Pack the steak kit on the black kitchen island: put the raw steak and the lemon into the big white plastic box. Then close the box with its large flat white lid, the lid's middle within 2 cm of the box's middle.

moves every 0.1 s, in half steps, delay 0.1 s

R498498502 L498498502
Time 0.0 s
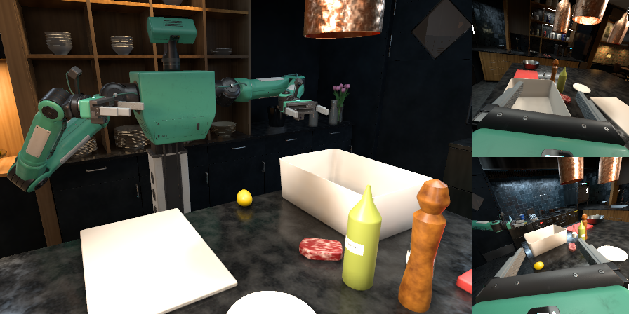C516 R435528459600507500500500400110e323587497 L570542519526508404403503474110e579525661

L498488494502498500500
L494470480504492502500
L491450463506486504500
L486436445510482505500
L483434431512478505500
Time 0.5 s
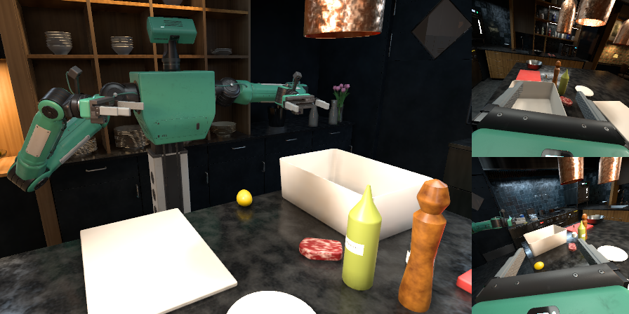C516 R435528460600507500500500400110e323587497 L569533511534513407406502466110e584543647

L478440424515474507500
L474452422515468507500
L472466426515466509500
L475488434513464509500
L477510442511462509500
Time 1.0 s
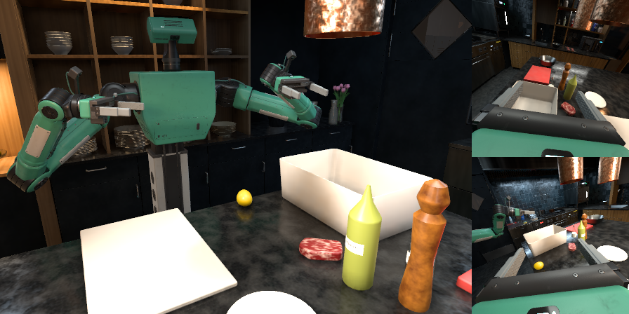C516 R435528459600507500500500400110e323587497 L563523493553526420416502445110e586557602

L480532447509462509500
L482550451507462509500
L482564453507464509500
L480576449507464509500
L478584446507466511500
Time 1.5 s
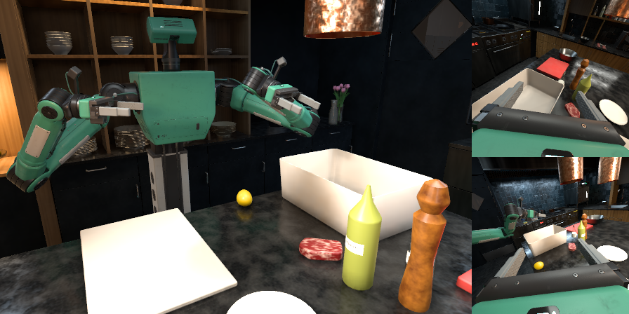C516 R434528459600507500500500400110e323587497 L558534478574537444439501421110e575558570

L477588442507472511500
L481590441507480511500
L483592439505486512500
L485590435505494514500
L485586433505502514500
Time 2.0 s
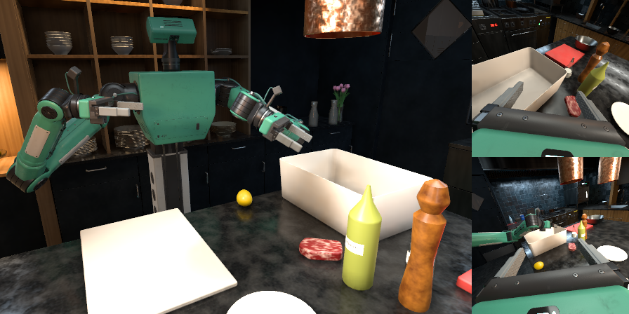C516 R434528459600507500500500400110e323587497 L553558462580547462457501410110e561566553

L485586433505504514500
L486588429505506514500
L486584427505506514500
L484584425505502514500
L480576425505498514500
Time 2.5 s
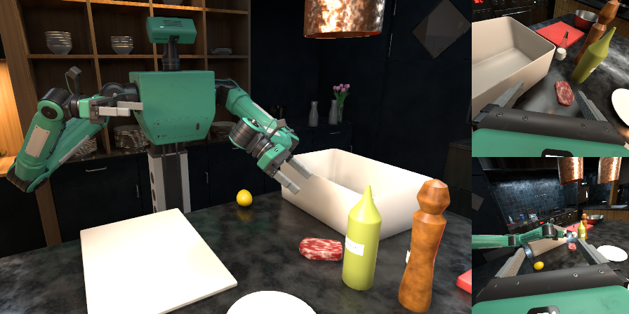C516 R434528459600507500500500400110e323587497 L549581443573558464455501411110e549572545

L478570427503494514500
L481556437503492514500
L486540453503492510500
L492522473500494506500
hold
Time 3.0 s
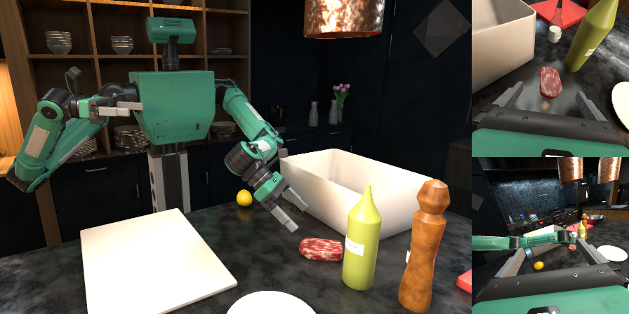C516 R434528459600507500500500400110e323587497 L544597427569567472461501408110e531570533

L502498500498500502500
hold
hold
L514510495500496498500
L529524488498492498500
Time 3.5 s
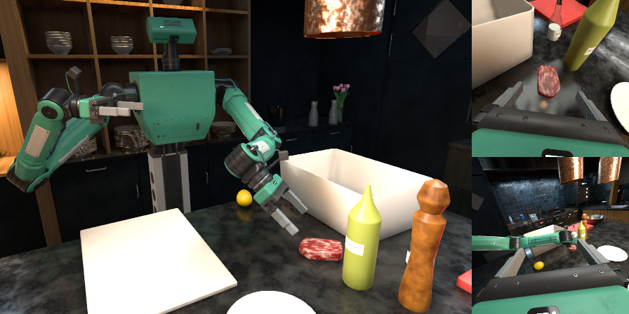C516 R434528459600507500500500400110e323587497 L544598426568567472462500408110e529570532

L541542485498492498500
L547556484
L547560488500498498500
L539552491500498500468
L530538494
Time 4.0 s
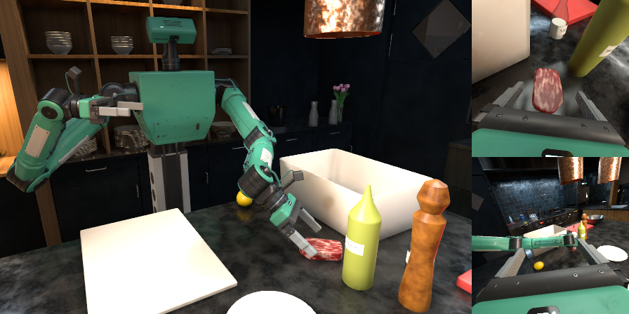C516 R434528459600507500500500400110e323587497 L555611421571566475467500406110e524568529

L520522496
L510510499
hold
hold
hold
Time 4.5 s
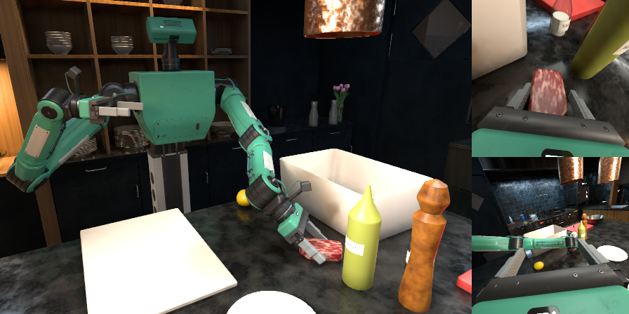C516 R434528459600507500500500400110e323587497 L558616420571566475467500406078e520566526

hold
hold
hold
L500498506
L501496508
hold
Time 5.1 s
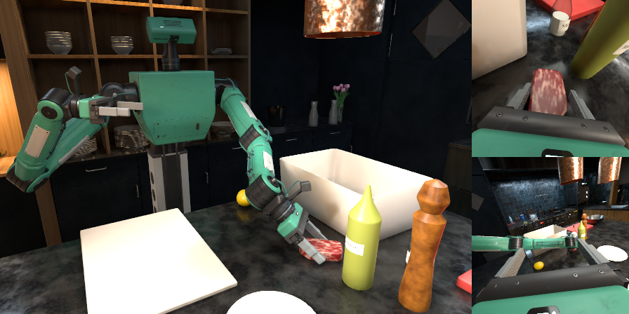C516 R434528459600507500500500400110e323587497 L558616420571566475467500406078e520566526

L501496508
hold
hold
L500496504500500500497
hold
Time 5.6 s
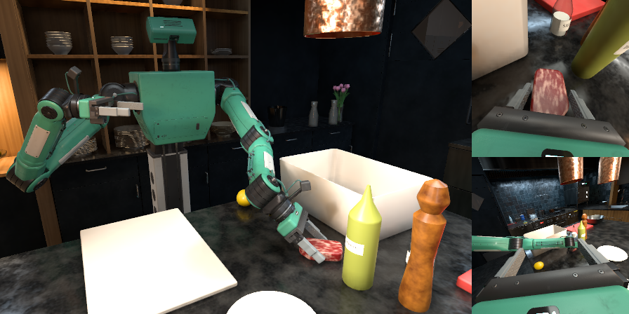C516 R434528459600507500500500400110e323587497 L558615421571566475467500406077e521567527

L500496504498500500497
hold
L500498504500500500497
hold
L500498504500502500497
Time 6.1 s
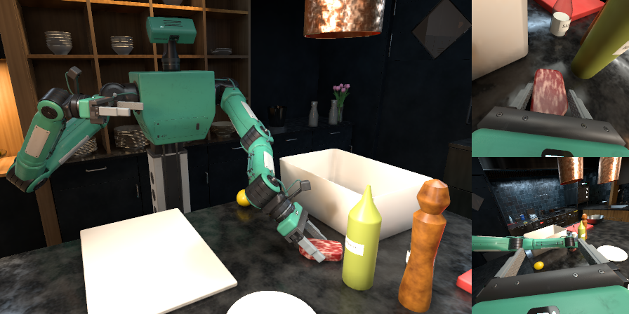C516 R434528459600507500500500400110e323587497 L558615420571566475467500406071e521567527

L500498504500502500497
L500498506500500500497
L500498506500500500497
L500498506500500500497
hold
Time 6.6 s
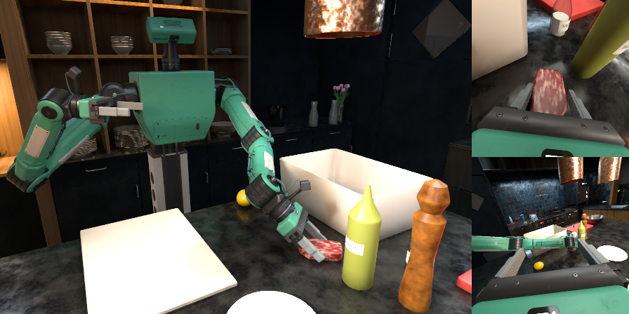C516 R434528459600507500500500400110e323587497 L558615420571566474466500406070e521567527

L502498504500500500497
hold
hold
L500498504500500500497
hold
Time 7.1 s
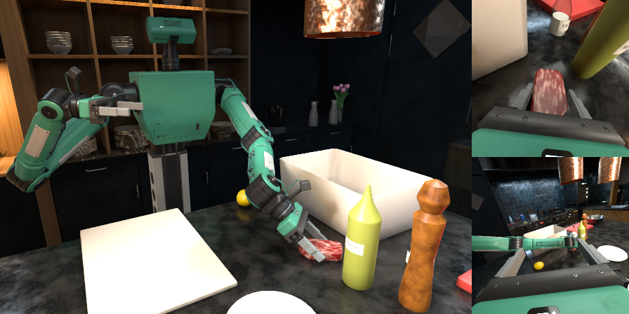C516 R434528459600507500500500400110e323587497 L558615420571566474466500406070e521567527

L500490506
L500470506
L503442508
L503412510498498500500
L503396514
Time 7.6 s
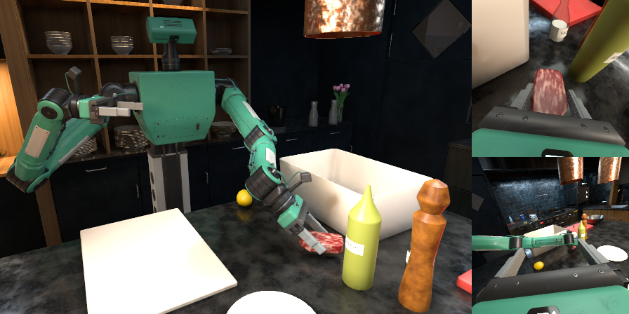C516 R434528459600507500500500400110e323587497 L558608421571566475466500406070e524567528

L503386516500498500500
L508388519
L510388527500496502500
L513396541502494504500
L519410559502492504500
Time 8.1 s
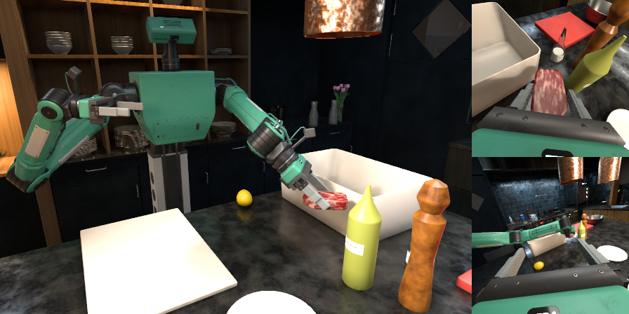C516 R434528459600507500500500400110e323587497 L560580425571567476469500405070e534560530

L526430578500490504500
L538462597500486506500
L549486606503482508500
L559500606503480508500
L566500599503478508500
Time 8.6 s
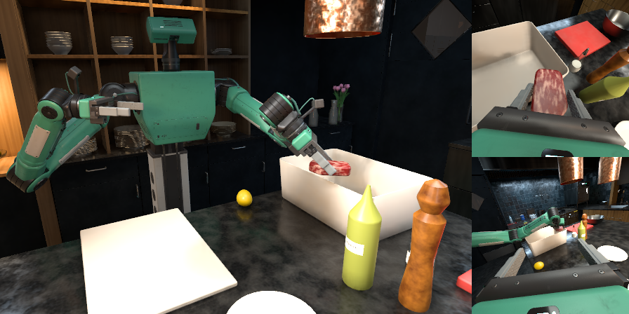C516 R434528459600507500500500400110e323587497 L569568447569571485479500402070e548561539

L572500595503476508500
L573498590501476508500
L574498592501478508500e571472567
L568498595501478508500e589438579
L564496595501478508500e583430582
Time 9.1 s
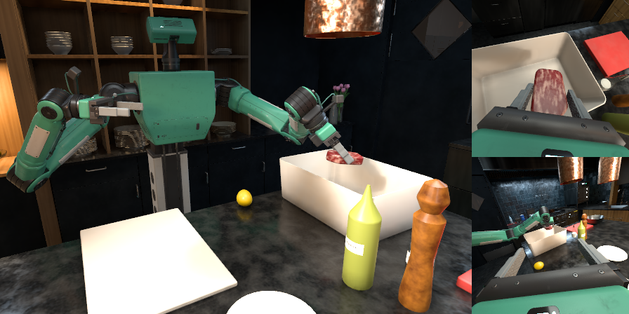C516 R434528459600507500500500400110e323587497 L587568470566576499499500400070e563562554

L553498588501482508500e562448573
L539498565500486506500e540464555
L526498544500490504500e523480534
L512498523
hold
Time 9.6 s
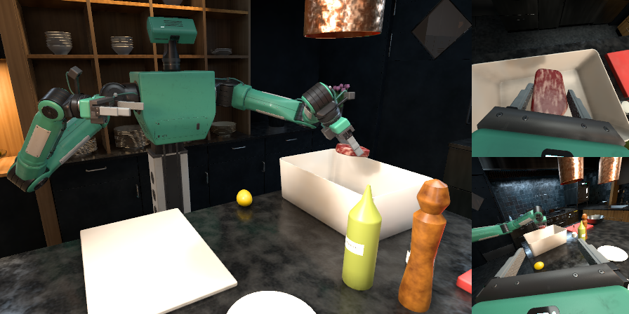C516 R435528459600507500500500400110e323587497 L598568488561579507512500401070e578550571

hold
hold
hold
hold
L500498500
hold
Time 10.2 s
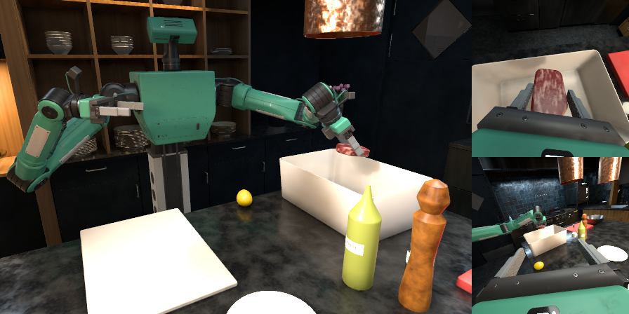C516 R434528459600507500500500400110e323587497 L598568488561579508512500401070e579550572

hold
hold
L512514495
L525534486498500502500
L540560475
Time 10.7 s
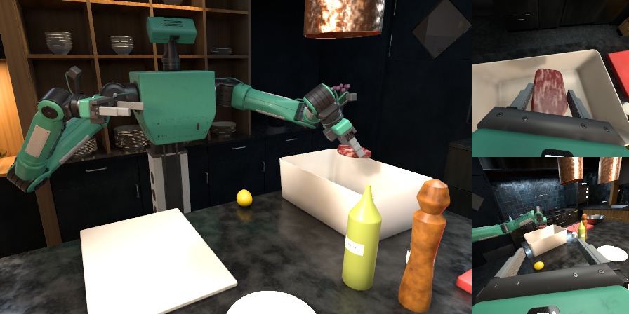C516 R434528459600507500500500400110e323587497 L601571486561579508512500401070e578551571

L550576468
L550588468
L546592472
L531598482
L515602491498502500500
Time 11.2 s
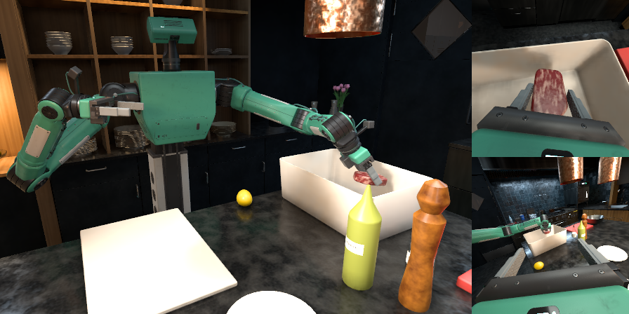C516 R435528459600507500500500400110e323587497 L612592478560580508512500401070e575556568

L504592498
L500578502
L498556502
L498536502500500500525
L498518502
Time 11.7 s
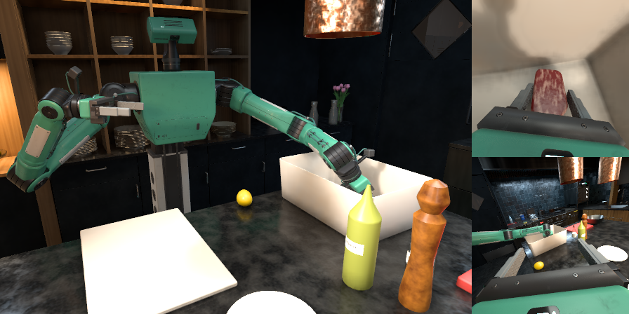C516 R434528459600507500500500400110e323587497 L613613478560580507512500401070e571565567

hold
hold
hold
hold
L492476505500504498500
L482452505500508498500
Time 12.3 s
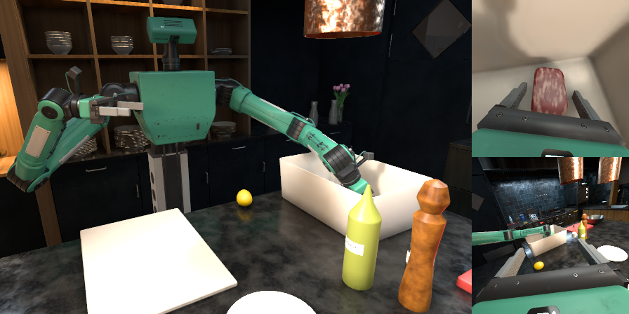C516 R434528459600507500500500400110e323587497 L613614478560580507511500401095e570566567

L473424508500512498500
L463408511500514500500
L455400512500518500500e524464522
L447402514500522498500
L441406513500526498500
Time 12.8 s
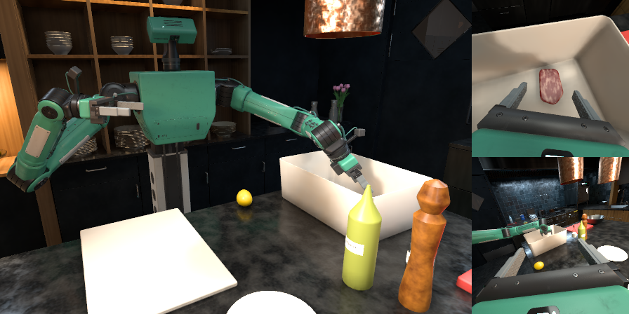C516 R434528459600507500500500400110e323587497 L604593479561579498498499400095e576560572

L431414514500530498500
L425426514500532498500
L419442512500536498500
L415462513500538498500
L415482511500538498500
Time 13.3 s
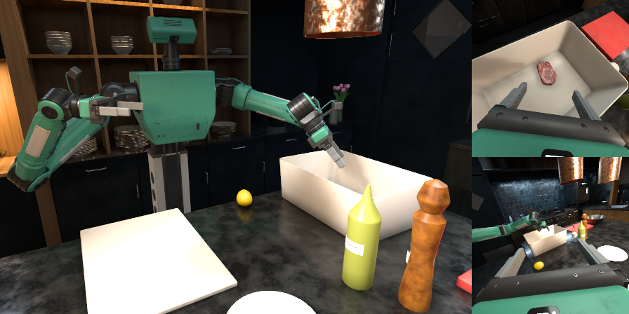C516 R434528459600507500500500400110e323587497 L585574482560577480469499405095e580554578

L413496513500538498500
L411502513500538498500
L411502515498536498500
L409502517498536498500
L403504522498538498500
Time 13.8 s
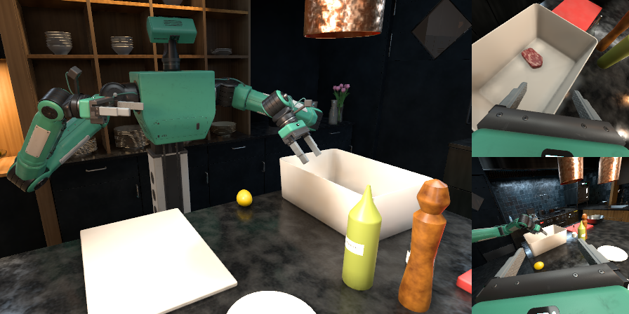C516 R434528459600507500500500400110e323587497 L562573485552576460439499420095e582556583

L402504526498538498500
L398504530498538498500
L394506532498538498500
L392512535498538498500
L394524534498538498500
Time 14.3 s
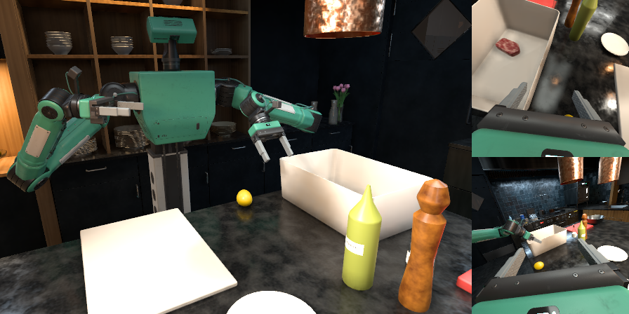C516 R434528459600507500500500400110e323587497 L535575492536574443416500446095e581558584

L402540532498534498500
L408556531498532500500
L422568524498528500500
L435574521498524500500
L455562514498518500500
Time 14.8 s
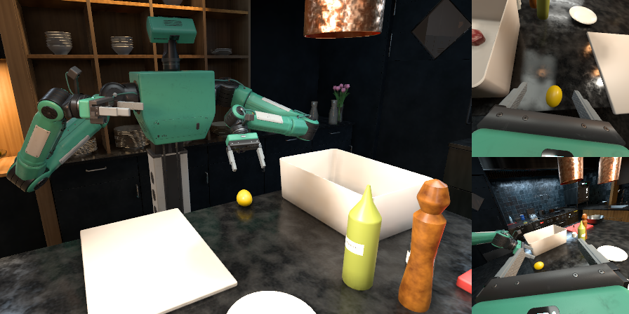C516 R434528459600507500500500400110e323587497 L512588500520572434404500472095e578566584

L473544510498512500500
L489524507
hold
L500500502
hold
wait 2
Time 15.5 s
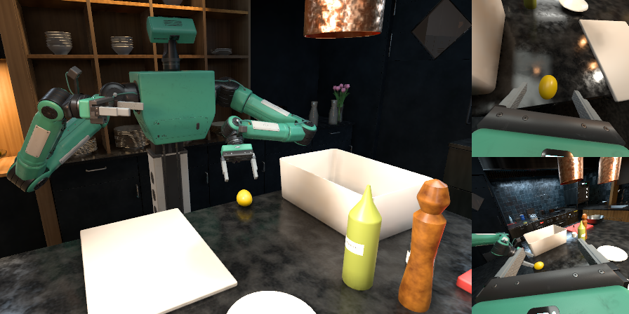C516 R434528459600507500500500400110e323587497 L507597501515572432402500479095e576572586

L502514498
L501534490502500500500
L502552480
L506558471500498500500
L508554469
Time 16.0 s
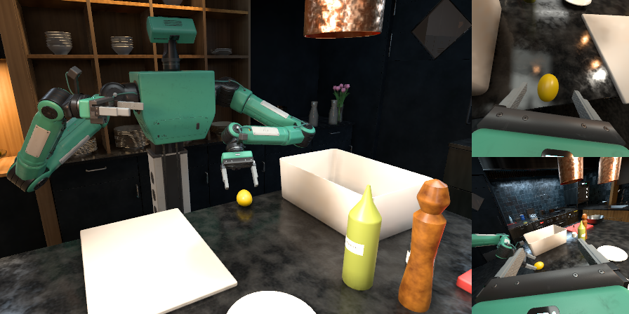C516 R434528459600507500500500400110e323587497 L507606497515572433402500478095e575575586

L506544473500500500464
L504532478
L505522484
L504510494
hold
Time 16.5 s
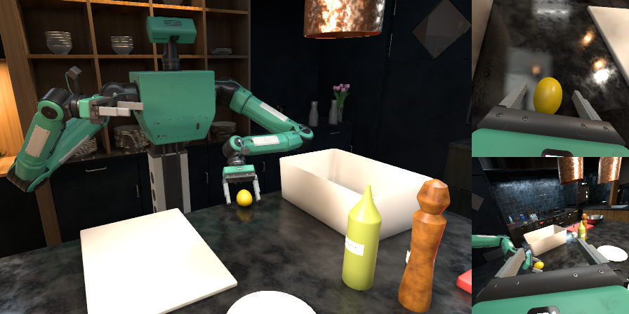C516 R434528459600507500500500400110e323587497 L508614491515572433402500478095e573578586

hold
hold
hold
L500500502
hold
hold
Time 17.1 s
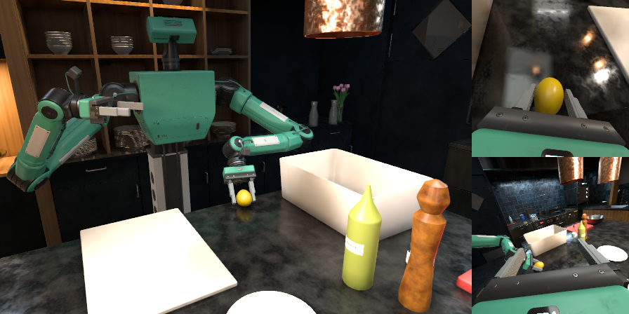C516 R434528459600507500500500400110e323587497 L509615491515572433402500478059e573578586

hold
L500498502500500502497
hold
hold
L500498502500500498497
hold
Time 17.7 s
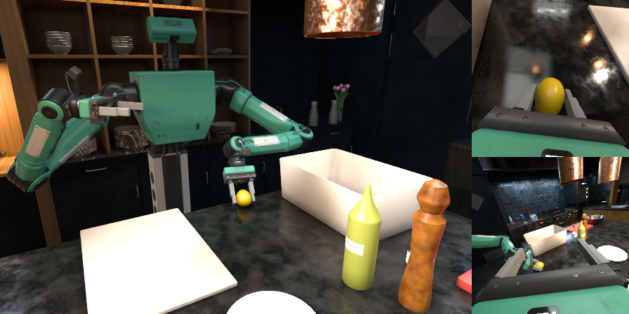C516 R434528459600507500500500400110e323587497 L508615491515573433402499478056e573578586

L500498502500500500497
hold
hold
L500498502498500500497
hold
hold
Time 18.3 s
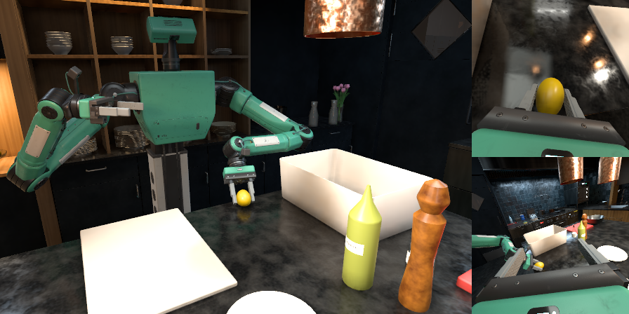C516 R434528459600507500500500400110e323587497 L509615491515572433402500478052e573578586

L506476504502500500500
L514450503
L524422502504500502500
L532406503506502502500
L540396501506502502500
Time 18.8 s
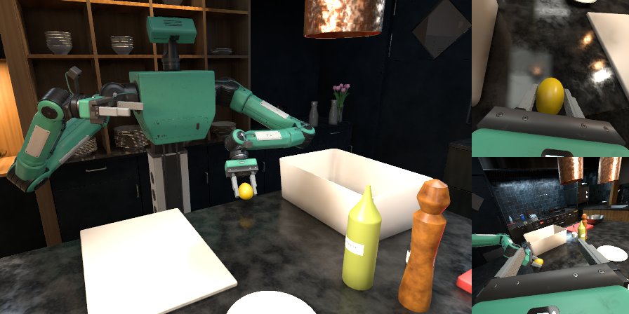C516 R434528459600507500500500400110e323587497 L511606491515574434402500478052e575573585

L550398498508502501500
L560408495510504501500
L574418492512506501500
L584430493514506503500
L592436497514504503500
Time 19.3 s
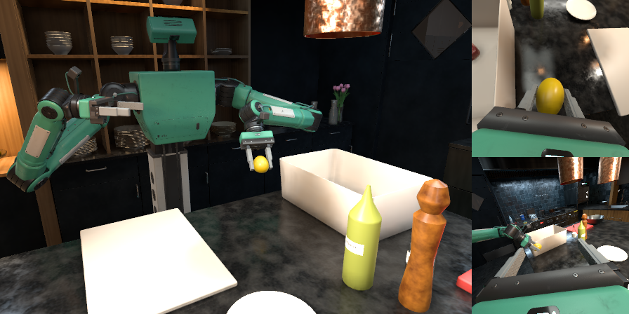C516 R434528459600507500500500400110e323587497 L525582490512579440402500481052e583556587

L595442505514500503500
L595446513516496503500
L602456518518494503500
L606470518518494503500
L605490514518494503500
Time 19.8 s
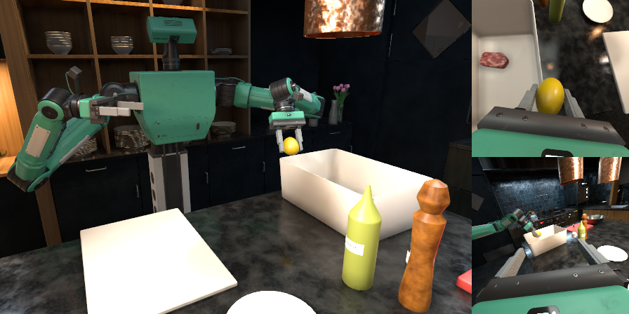C516 R434528459600507500500500400110e323587497 L550567490509587452402500481052e588544596

L599504510516496503500
L579514508512498503500
L552512504508500501500
L524506502
hold
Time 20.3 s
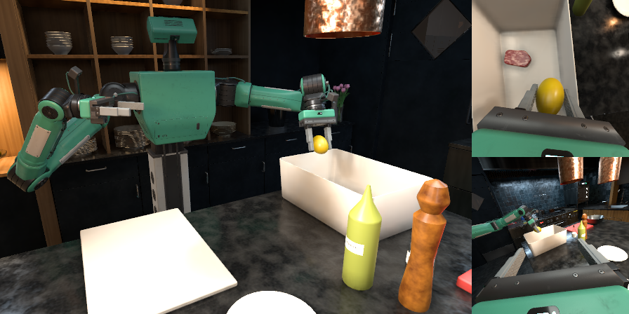C516 R435528459600507500500500400110e323587497 L573568492508593464402500478052e589542600

L500498502
hold
L500500502
L500516502
L500538502
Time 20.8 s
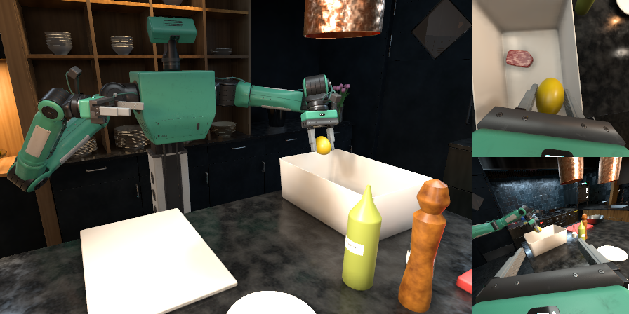C516 R435528459600507500500500400110e323587497 L574569492508593464402500478052e589542600

L500566502
L502582500500498500500
L504594500
L502598500
L500598502
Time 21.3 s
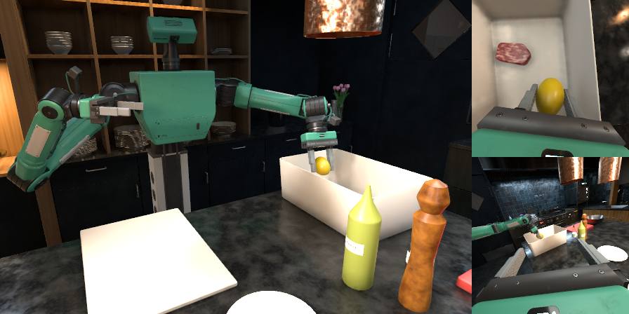C516 R435528459600507500500500400110e323587497 L575590492508593465403500477052e588548602

L498594502
L498580502
L498564502
L498544502
L498530502500500500525
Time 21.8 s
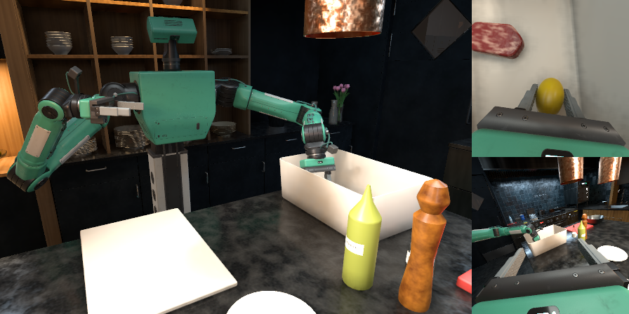C516 R435528459600507500500500400110e323587497 L575611492508593465403500478052e586557603

L498514502
L500504502
L500498502
hold
hold
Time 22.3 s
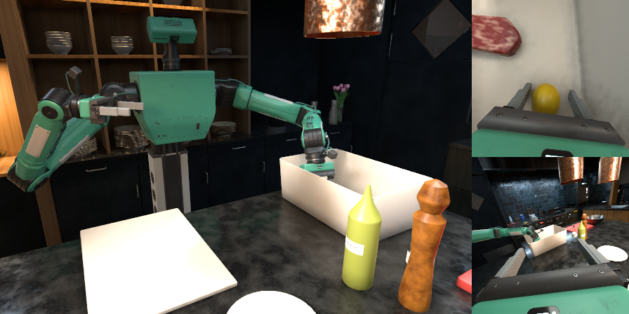C516 R434528459600507500500500400110e323587497 L575614492508593465403500478077e585558603

hold
hold
hold
hold
hold
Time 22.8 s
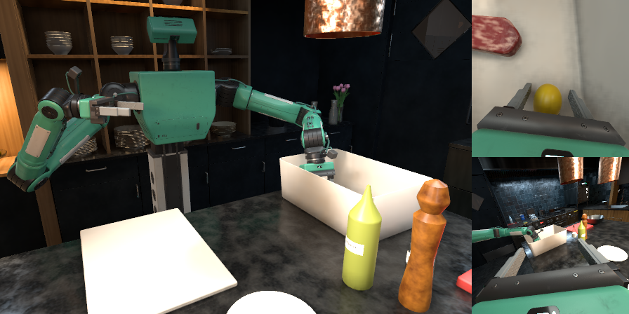C516 R434528459600507500500500400110e323587497 L575614492508593465403500478077e586558603

hold
hold
hold
hold
hold
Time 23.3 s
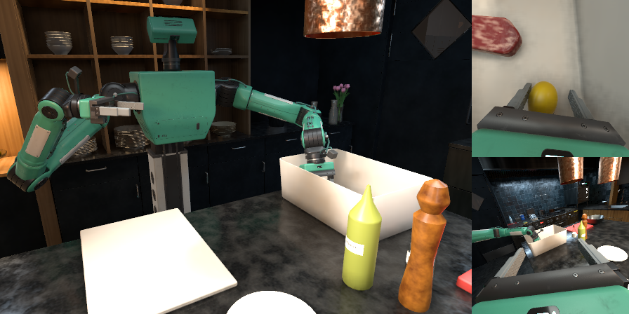C516 R434528459600507500500500400110e323587497 L575614492508593465403500478077e586558603

hold
hold
hold
R501508492500504506487 L498478504498500500500
R505522482499508512468 L496454506496498498504
R507536467500514520500 L495426510492496499500
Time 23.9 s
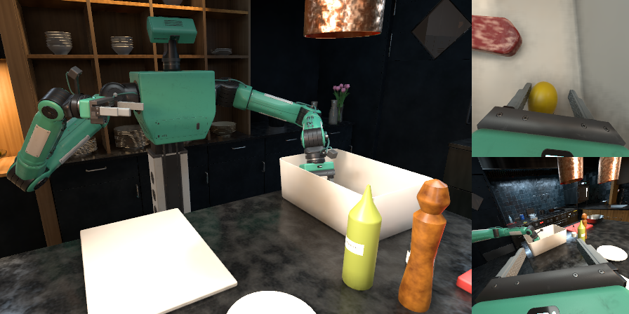C516 R435529458600509499499500400097e322586497 L575613492508593465403500478077e586558603

R511552459502516526489 L491408515490494499504
R512564453502518530500 L492398521486494497500
R512574449503518532500 L490396525482492495506
R512584447505518532500 L488396531477490494500
R512590451507516532500 L485398533475488492506
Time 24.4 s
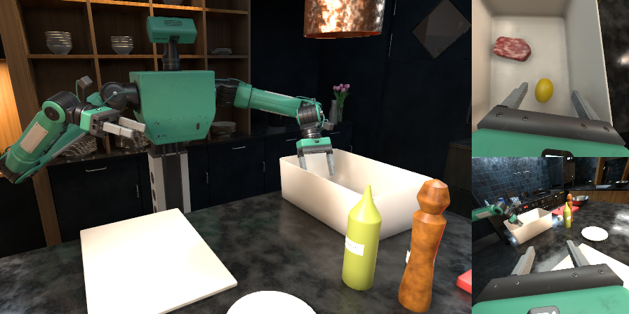C516 R438543447594531486486500401067e318576493 L573590496513588455404500472091e588551611

R510592451507518532500e524500476 L483400535475484490500e505466542
R508588451506520530500 L483398535475482490506
R508584451508522527500 L483398535475482490500
R506582453508522527500 L483398533477482490505
R504584456508524527500 L486402531479484490500
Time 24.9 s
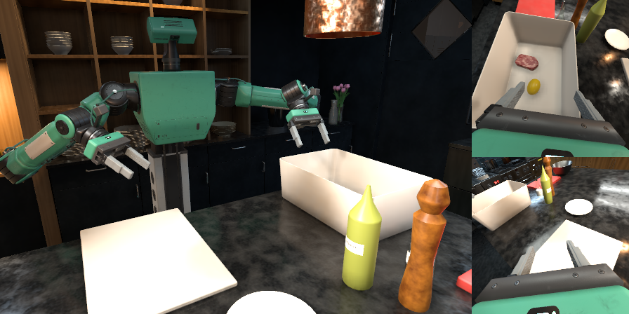C516 R441567434579556475470500405067e323576487 L569563504527575439409500459103e590542621

R505588459510524525500 L488410527481486489500
R503592464510522521500 L490430521485490493500
R504598470509518517500 L493450515490494495500
R502602476507514515500 L497472508
R501598482505512512500
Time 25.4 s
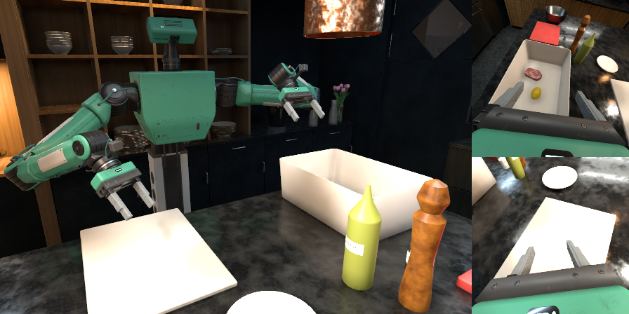C516 R442591423560573468452500412067e332580484 L566543510539563433414500449108e590538623

R499582488505508508500
R499564492502506504500
R500542496500502502500
R500530500500502502500
R500514500
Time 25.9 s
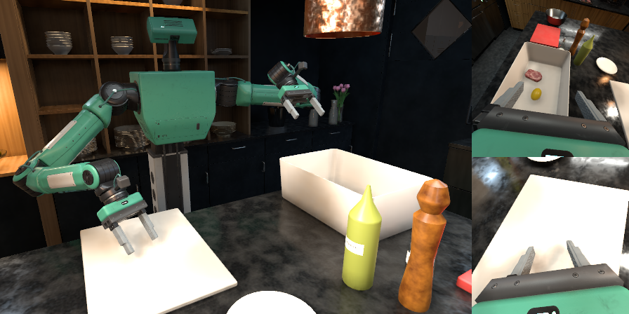C516 R443611420553578467447500415067e336586486 L566542510540562432414500449108e590538623

hold
hold
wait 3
R496496502
L496498502
hold
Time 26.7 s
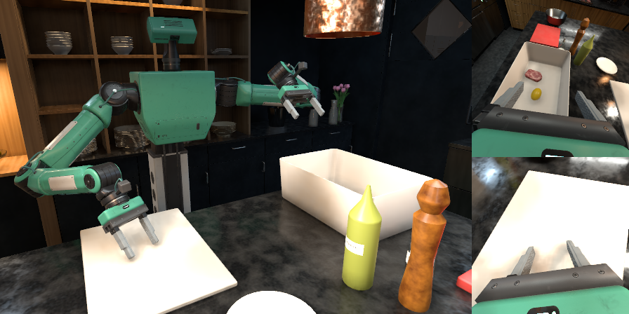C516 R443613420552579467446500416067e336587486 L566542510540562432414500449108e590538623

L498498502
hold
hold
R498502502
R498508502
R498512502
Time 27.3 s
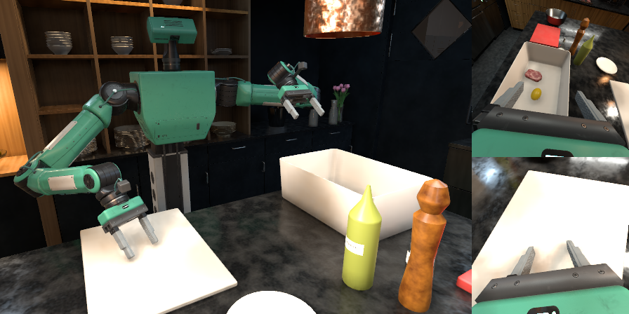C516 R442614420552579467446500416067e336587487 L566542510540562432414500449108e590538623

R498516504
R495516514
R490516531
R486514545
R482514554
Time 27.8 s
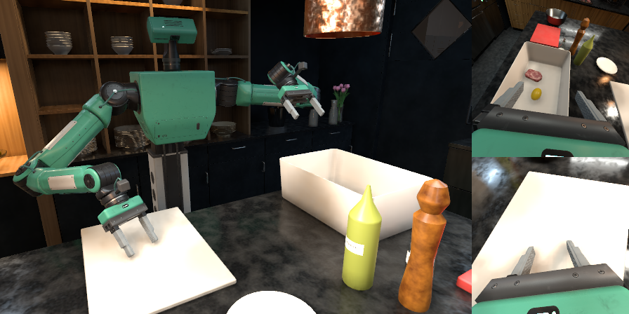C516 R441614424553578466446500416066e332587489 L566542511540562432414500449108e590538623

R484514549
R487514539
R494514523
hold
hold
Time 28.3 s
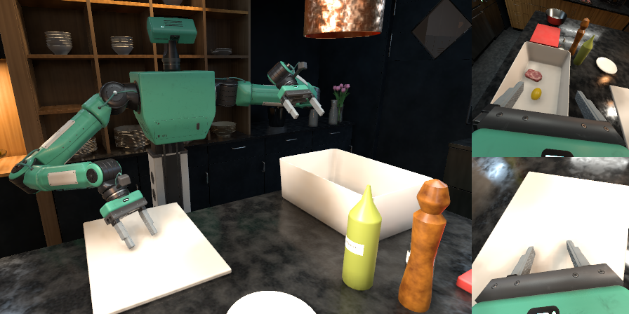C516 R439614431553578466446500416066e328586492 L566542511540562432414500449108e590538623

hold
R489502511504502498500
R479492516505508492500
R465484519509514483497
R458476521510518475500
R454474524510518471500
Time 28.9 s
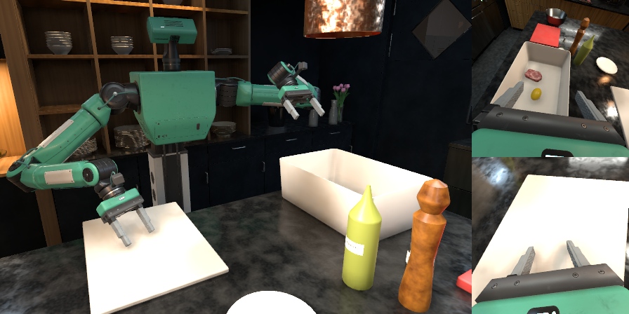C516 R435612434556575465441507419064e323585495 L566542510540562433414500449108e590538623

R454476526512518469500
R454478526514516469500
R454478526514514469500
R452478526516512469500
R454480526518512469497
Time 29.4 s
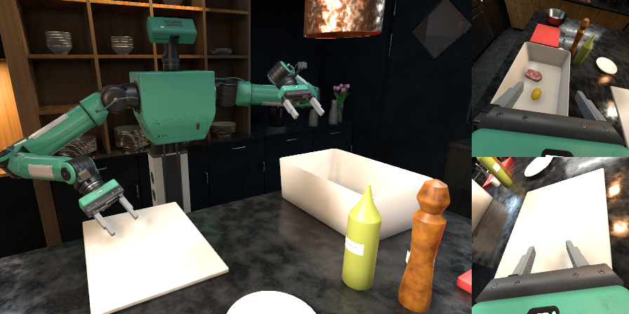C516 R423606440569562463435532431064e306577509 L566542510540562432414500449108e590538623

R454480526518510469500
R456482526518508469500
R456482526520508468500
R454484524520508470500
R454482524520508470500e493542583
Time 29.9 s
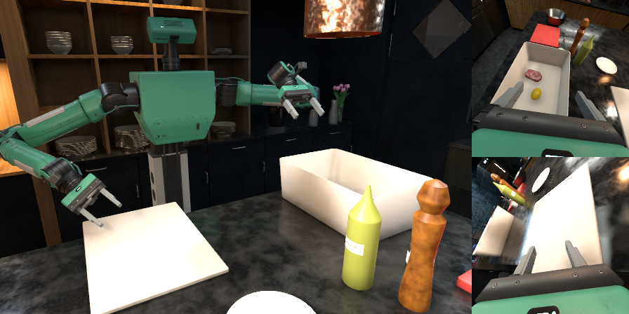C516 R411601446581546465442560445061e293566522 L566542510540562432414500449108e590538623

R454482524522508470500
R454482526522508470500
R454482524522508470497
R456482524522508470500
R456482522522508470500
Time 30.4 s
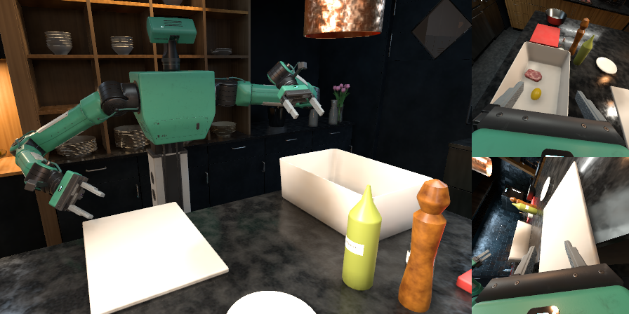C516 R397596452589528465460584465058e295581549 L566542510540562432414500449108e590538623

R456484522522510472500
R456486522522510472500
R456494522522508470500
R456508522522506470500
R455536520522506470500
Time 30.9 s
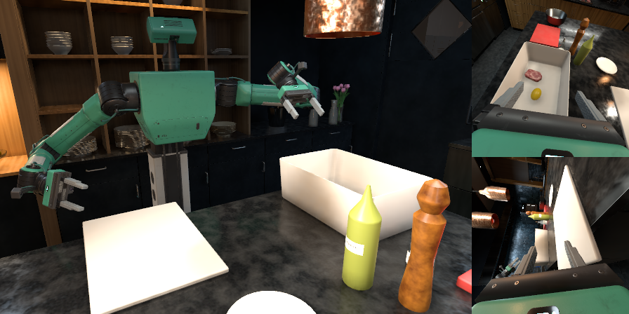C516 R386594458592511461482597485058e302590566 L566542510540562432414500449108e590538622

R457562517520504472500
R469582512515502481500
R483588507509502489500
R492574505
R496552502
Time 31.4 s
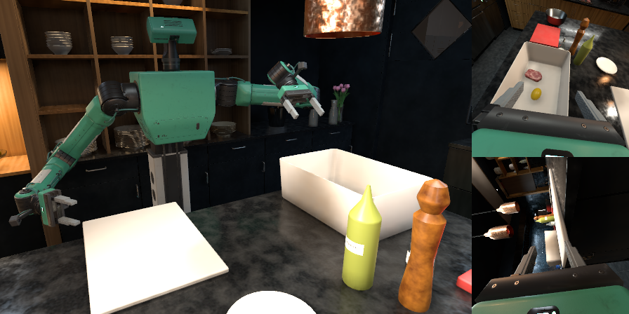C516 R378610461591500459499600499058e310598573 L566542510540562432414500449108e590538622

R498526502500500500500
hold
hold
hold
R514498495500502500500
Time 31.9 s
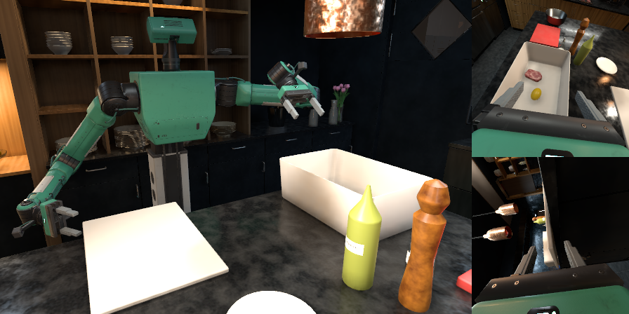C516 R378617461591500459500600499058e313601573 L566542510540562432414500449108e590538622

R529496486
R546496476502502500500
R554496474
R552498478500502500500
R545498480500502500482
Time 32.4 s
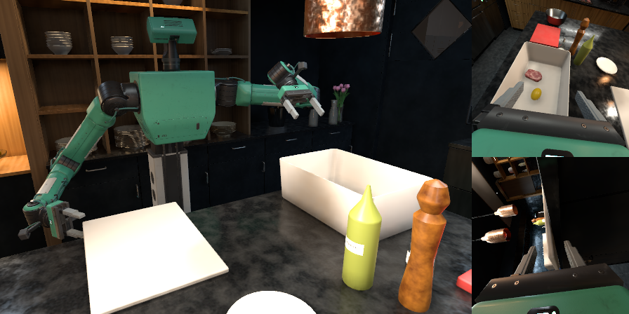C516 R386617457591500458500600500058e314603568 L566542510540562433414500449108e590538622

R533498487
R523498490
R512498495 L498498502
hold
hold
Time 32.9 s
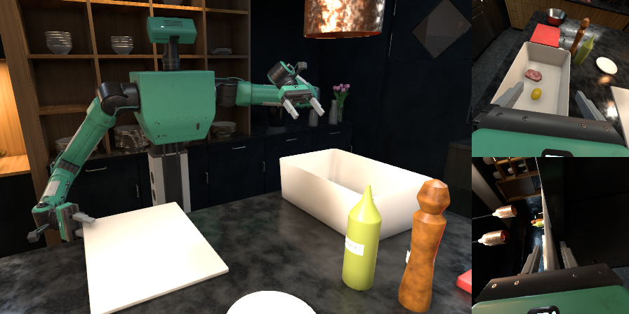C516 R395617453590500457500600500040e316605563 L566542510540562432414500449108e590538622

R498498502500500500460
hold
hold
hold
hold
hold
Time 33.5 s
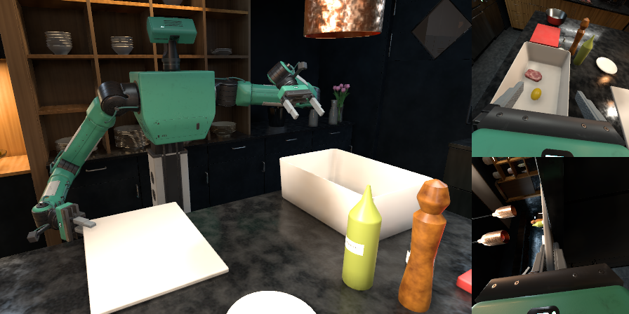C516 R395617453590501457500600500014e316605563 L566542510540562433414500449108e590538622

R504482504
R511464507
R521440510
R531422514
R543408517
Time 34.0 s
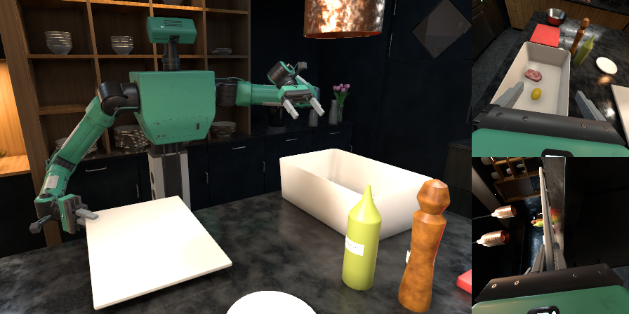C516 R398608454590502457498600501014e312602563 L566542510540562432414500449108e590538622

R554404520498496496500
R566406523
R574416526498494496500
R586428527
R595440529498494496500
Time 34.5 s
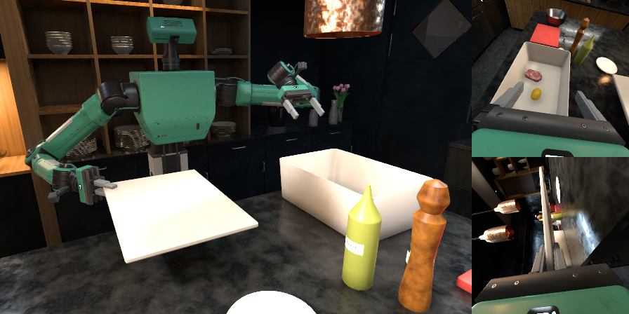C516 R414586458591502458498600501014e301589551 L566542510540562432414500449108e590538622

R592458527498492496500
R588470527498492496500
R582478524498494496500
R574482524e534474399
R570486523e544510426
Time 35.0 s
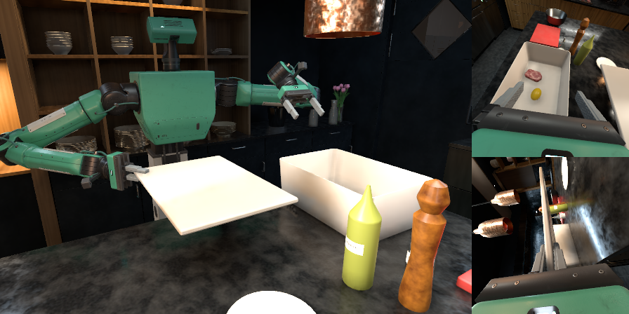C516 R437578464592501460499600501014e297569516 L566542510540562433414500449108e590538622

R574484524498496496500e555534437
R587482529e571556440
R599480532e588570441
R605480538
R608478542
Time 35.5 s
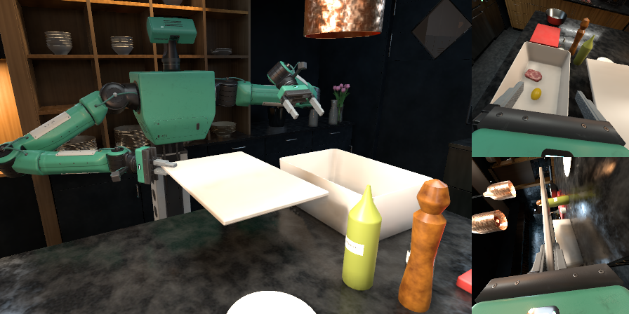C516 R458575471592502461498600501014e312573497 L566542510540562433414500449108e590538622

R608478544498500494500
R606478546
R604478546498502494500
R600480546498502494500
R600482546498502494500
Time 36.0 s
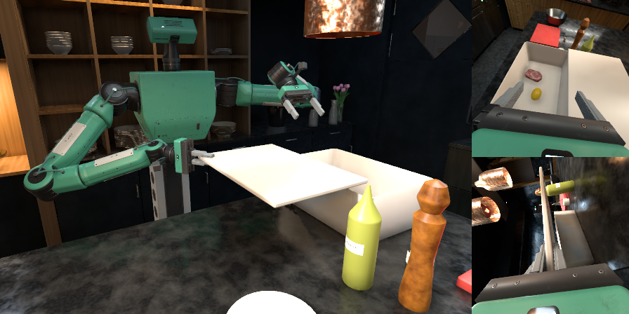C516 R487571481591501459498600500014e344590484 L566542510540562433414500449108e590538623

R600482546498502494500e633544502
R602486544e631534508
R602488544500502496500e628528516
R602490542e620522525
R600490542e615516529
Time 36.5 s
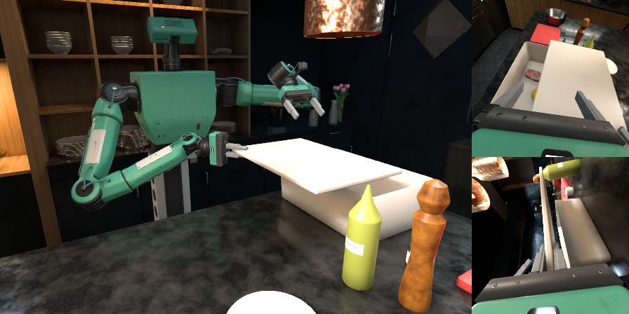C516 R514568493590501456499600500014e380600484 L566542510540562433414500449108e590538623

R597492538498500494500e607510530
R589494533
R570494527
R544496519
R517496509
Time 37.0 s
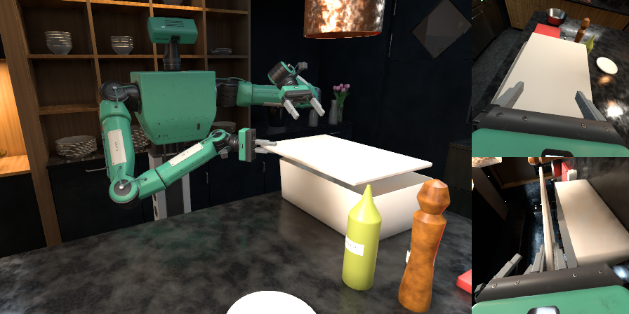C516 R538568501590500456500600500014e407602491 L567542511540562432414500449108e590538622

hold
hold
hold
R498496500498500494500
hold
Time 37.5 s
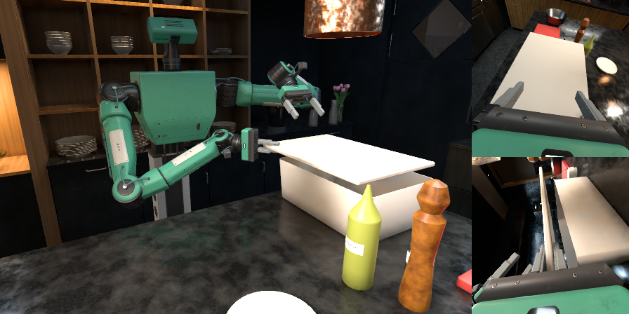C516 R539568502590500456500600500014e409602492 L566542510540562432414500449108e590538622

R496508500
R496524500
R496538500498500494500
R496540500
R496536500
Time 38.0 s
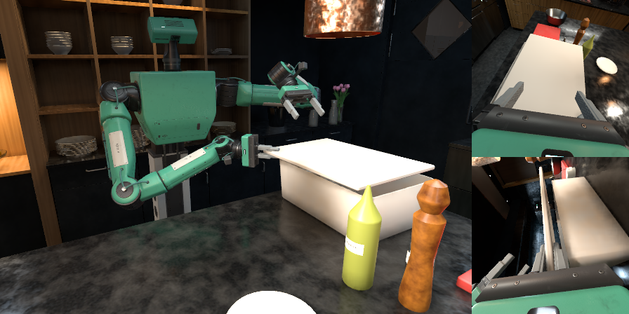C516 R539574502590497456502600498014e407605495 L566542510540562432414500449108e590538622

R498524500500500498520
R498514500500500500500
R496508500
R496504500
hold
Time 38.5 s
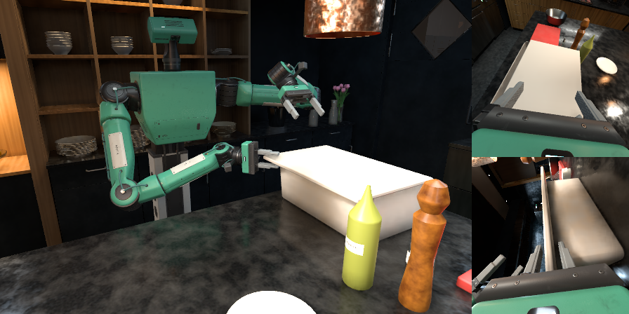C516 R539579502590498456502600499034e405608497 L566542511540562432414500449108e590538622

hold
R498496498
R500496480
R503496458
R507498433502500500500e495474464
R508498419502500502500
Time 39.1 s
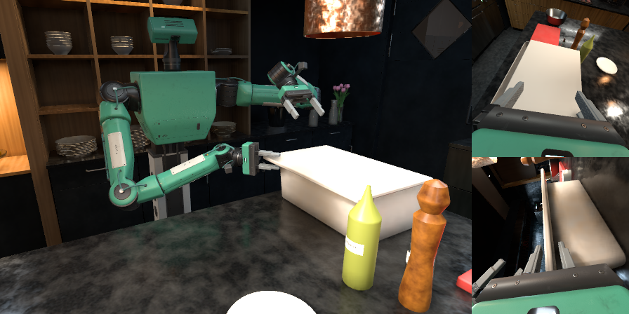C516 R540579497590498456502600499034e404606496 L566542511540562432414500449108e590538622

R509496411
R509496415
R509496415
R507496417500500502500
R507496431
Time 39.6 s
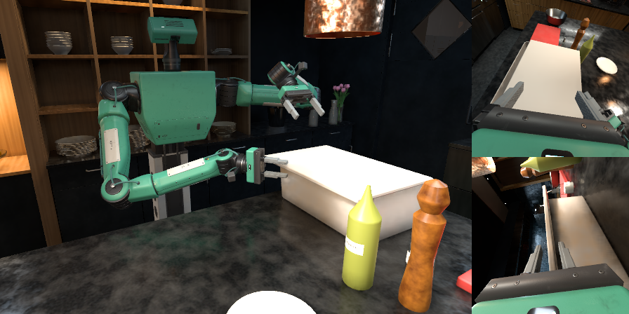C516 R543579475590499456501600500034e403599486 L566542510540562432414500449108e590538622

R504496452
R500498476
hold
hold
R496498502500500500466
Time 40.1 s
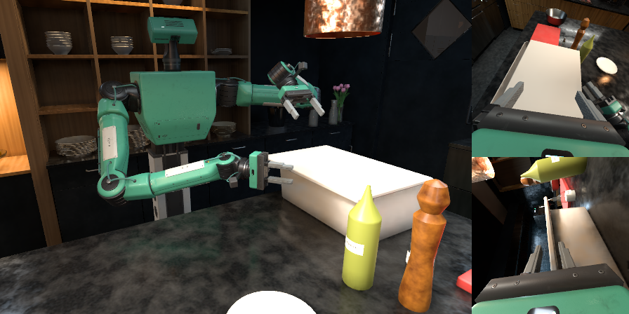C516 R544579464590500457500600500034e403595482 L566542510540562432414500449108e590538622

hold
hold
hold
hold
hold
R510498505
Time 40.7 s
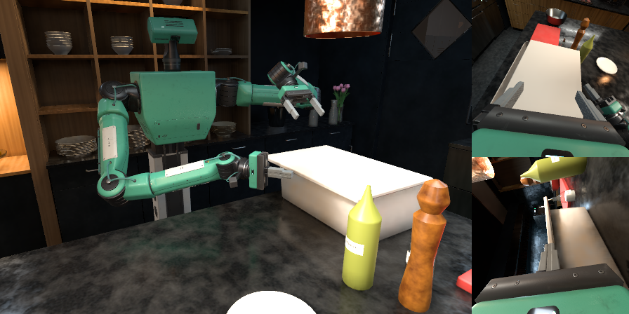C516 R544579464590500457500600500000e403595482 L566542511540562432414500449108e590538622

R525498510
R537496515
R537496517
R533496515
R525498512
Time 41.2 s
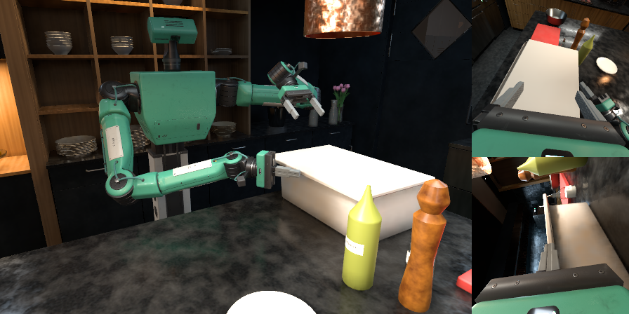C516 R551579467590500457500600500000e410595485 L566542510540562432414500449108e590538622

R517498509502500500500
R513498507
R506496506
hold
R498498500
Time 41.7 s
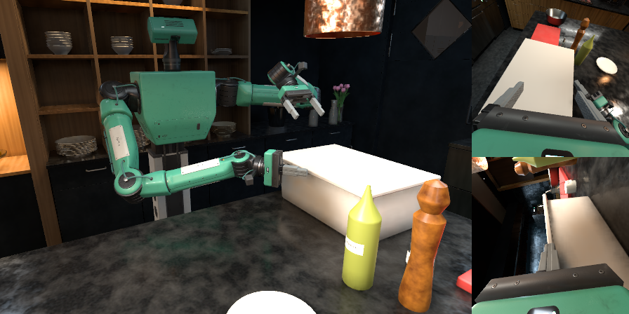C516 R556579469590500457500600501000e415594487 L566542511540562432414500449108e590538622

Re502496498
hold
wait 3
R496498500
R494498500
hold
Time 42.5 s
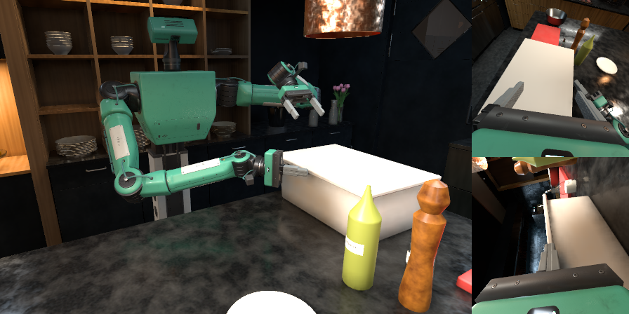C516 R556579469590500457500600501000e415594486 L566542511540562432414500449108e590538622

R496498500
hold
hold
R482498505500502498510
R465498511500502498540
R441498509500502500532
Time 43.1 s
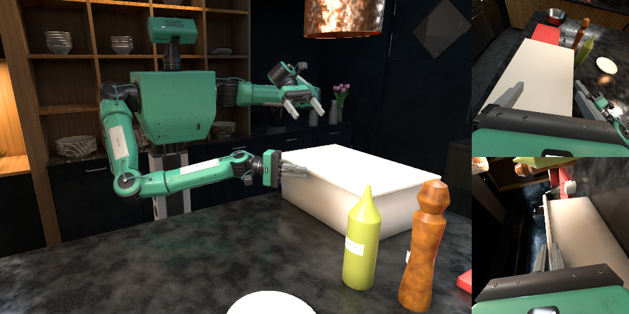C516 R554580469590500456500600501020e414595487 L566542510540562432414500449108e590538622

R426498502500504500540
R423500492500506500540e439510489
R431498485500508500540e445506490
R447498486498506500528e457504493
R463500489500504500500e472504496
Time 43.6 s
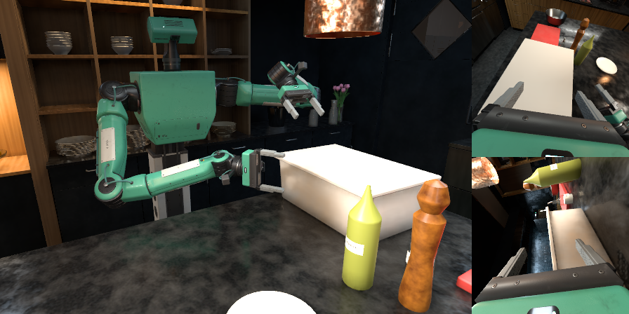C516 R537580468587501452500600501110e399598485 L566542510540562432414500449108e590537623

R480498496e488502499
R492498499500502498500e498502500
Re502500500
hold
hold
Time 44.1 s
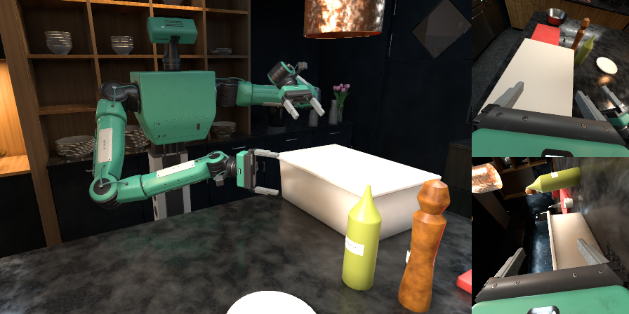C516 R534580467587500450501600501110e395599484 L566542511540562432414500449108e590538623

hold
hold
hold
hold
hold
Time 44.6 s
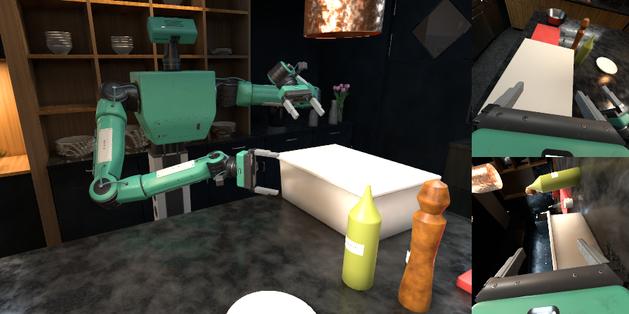C516 R534580467587500450501600501110e395599484 L566542510540562432414500449108e590538622

hold
hold
hold
hold
hold
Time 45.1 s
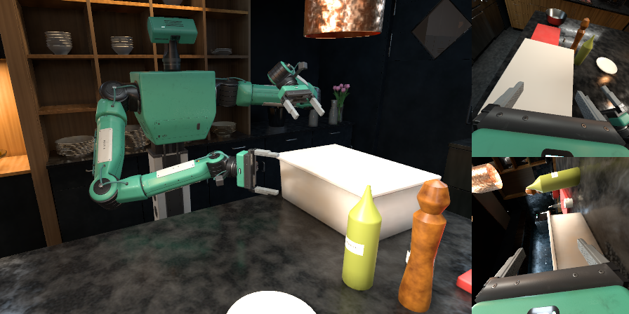C516 R534580467587500450501600501110e395599484 L566542510540562432414500449108e590538622

done
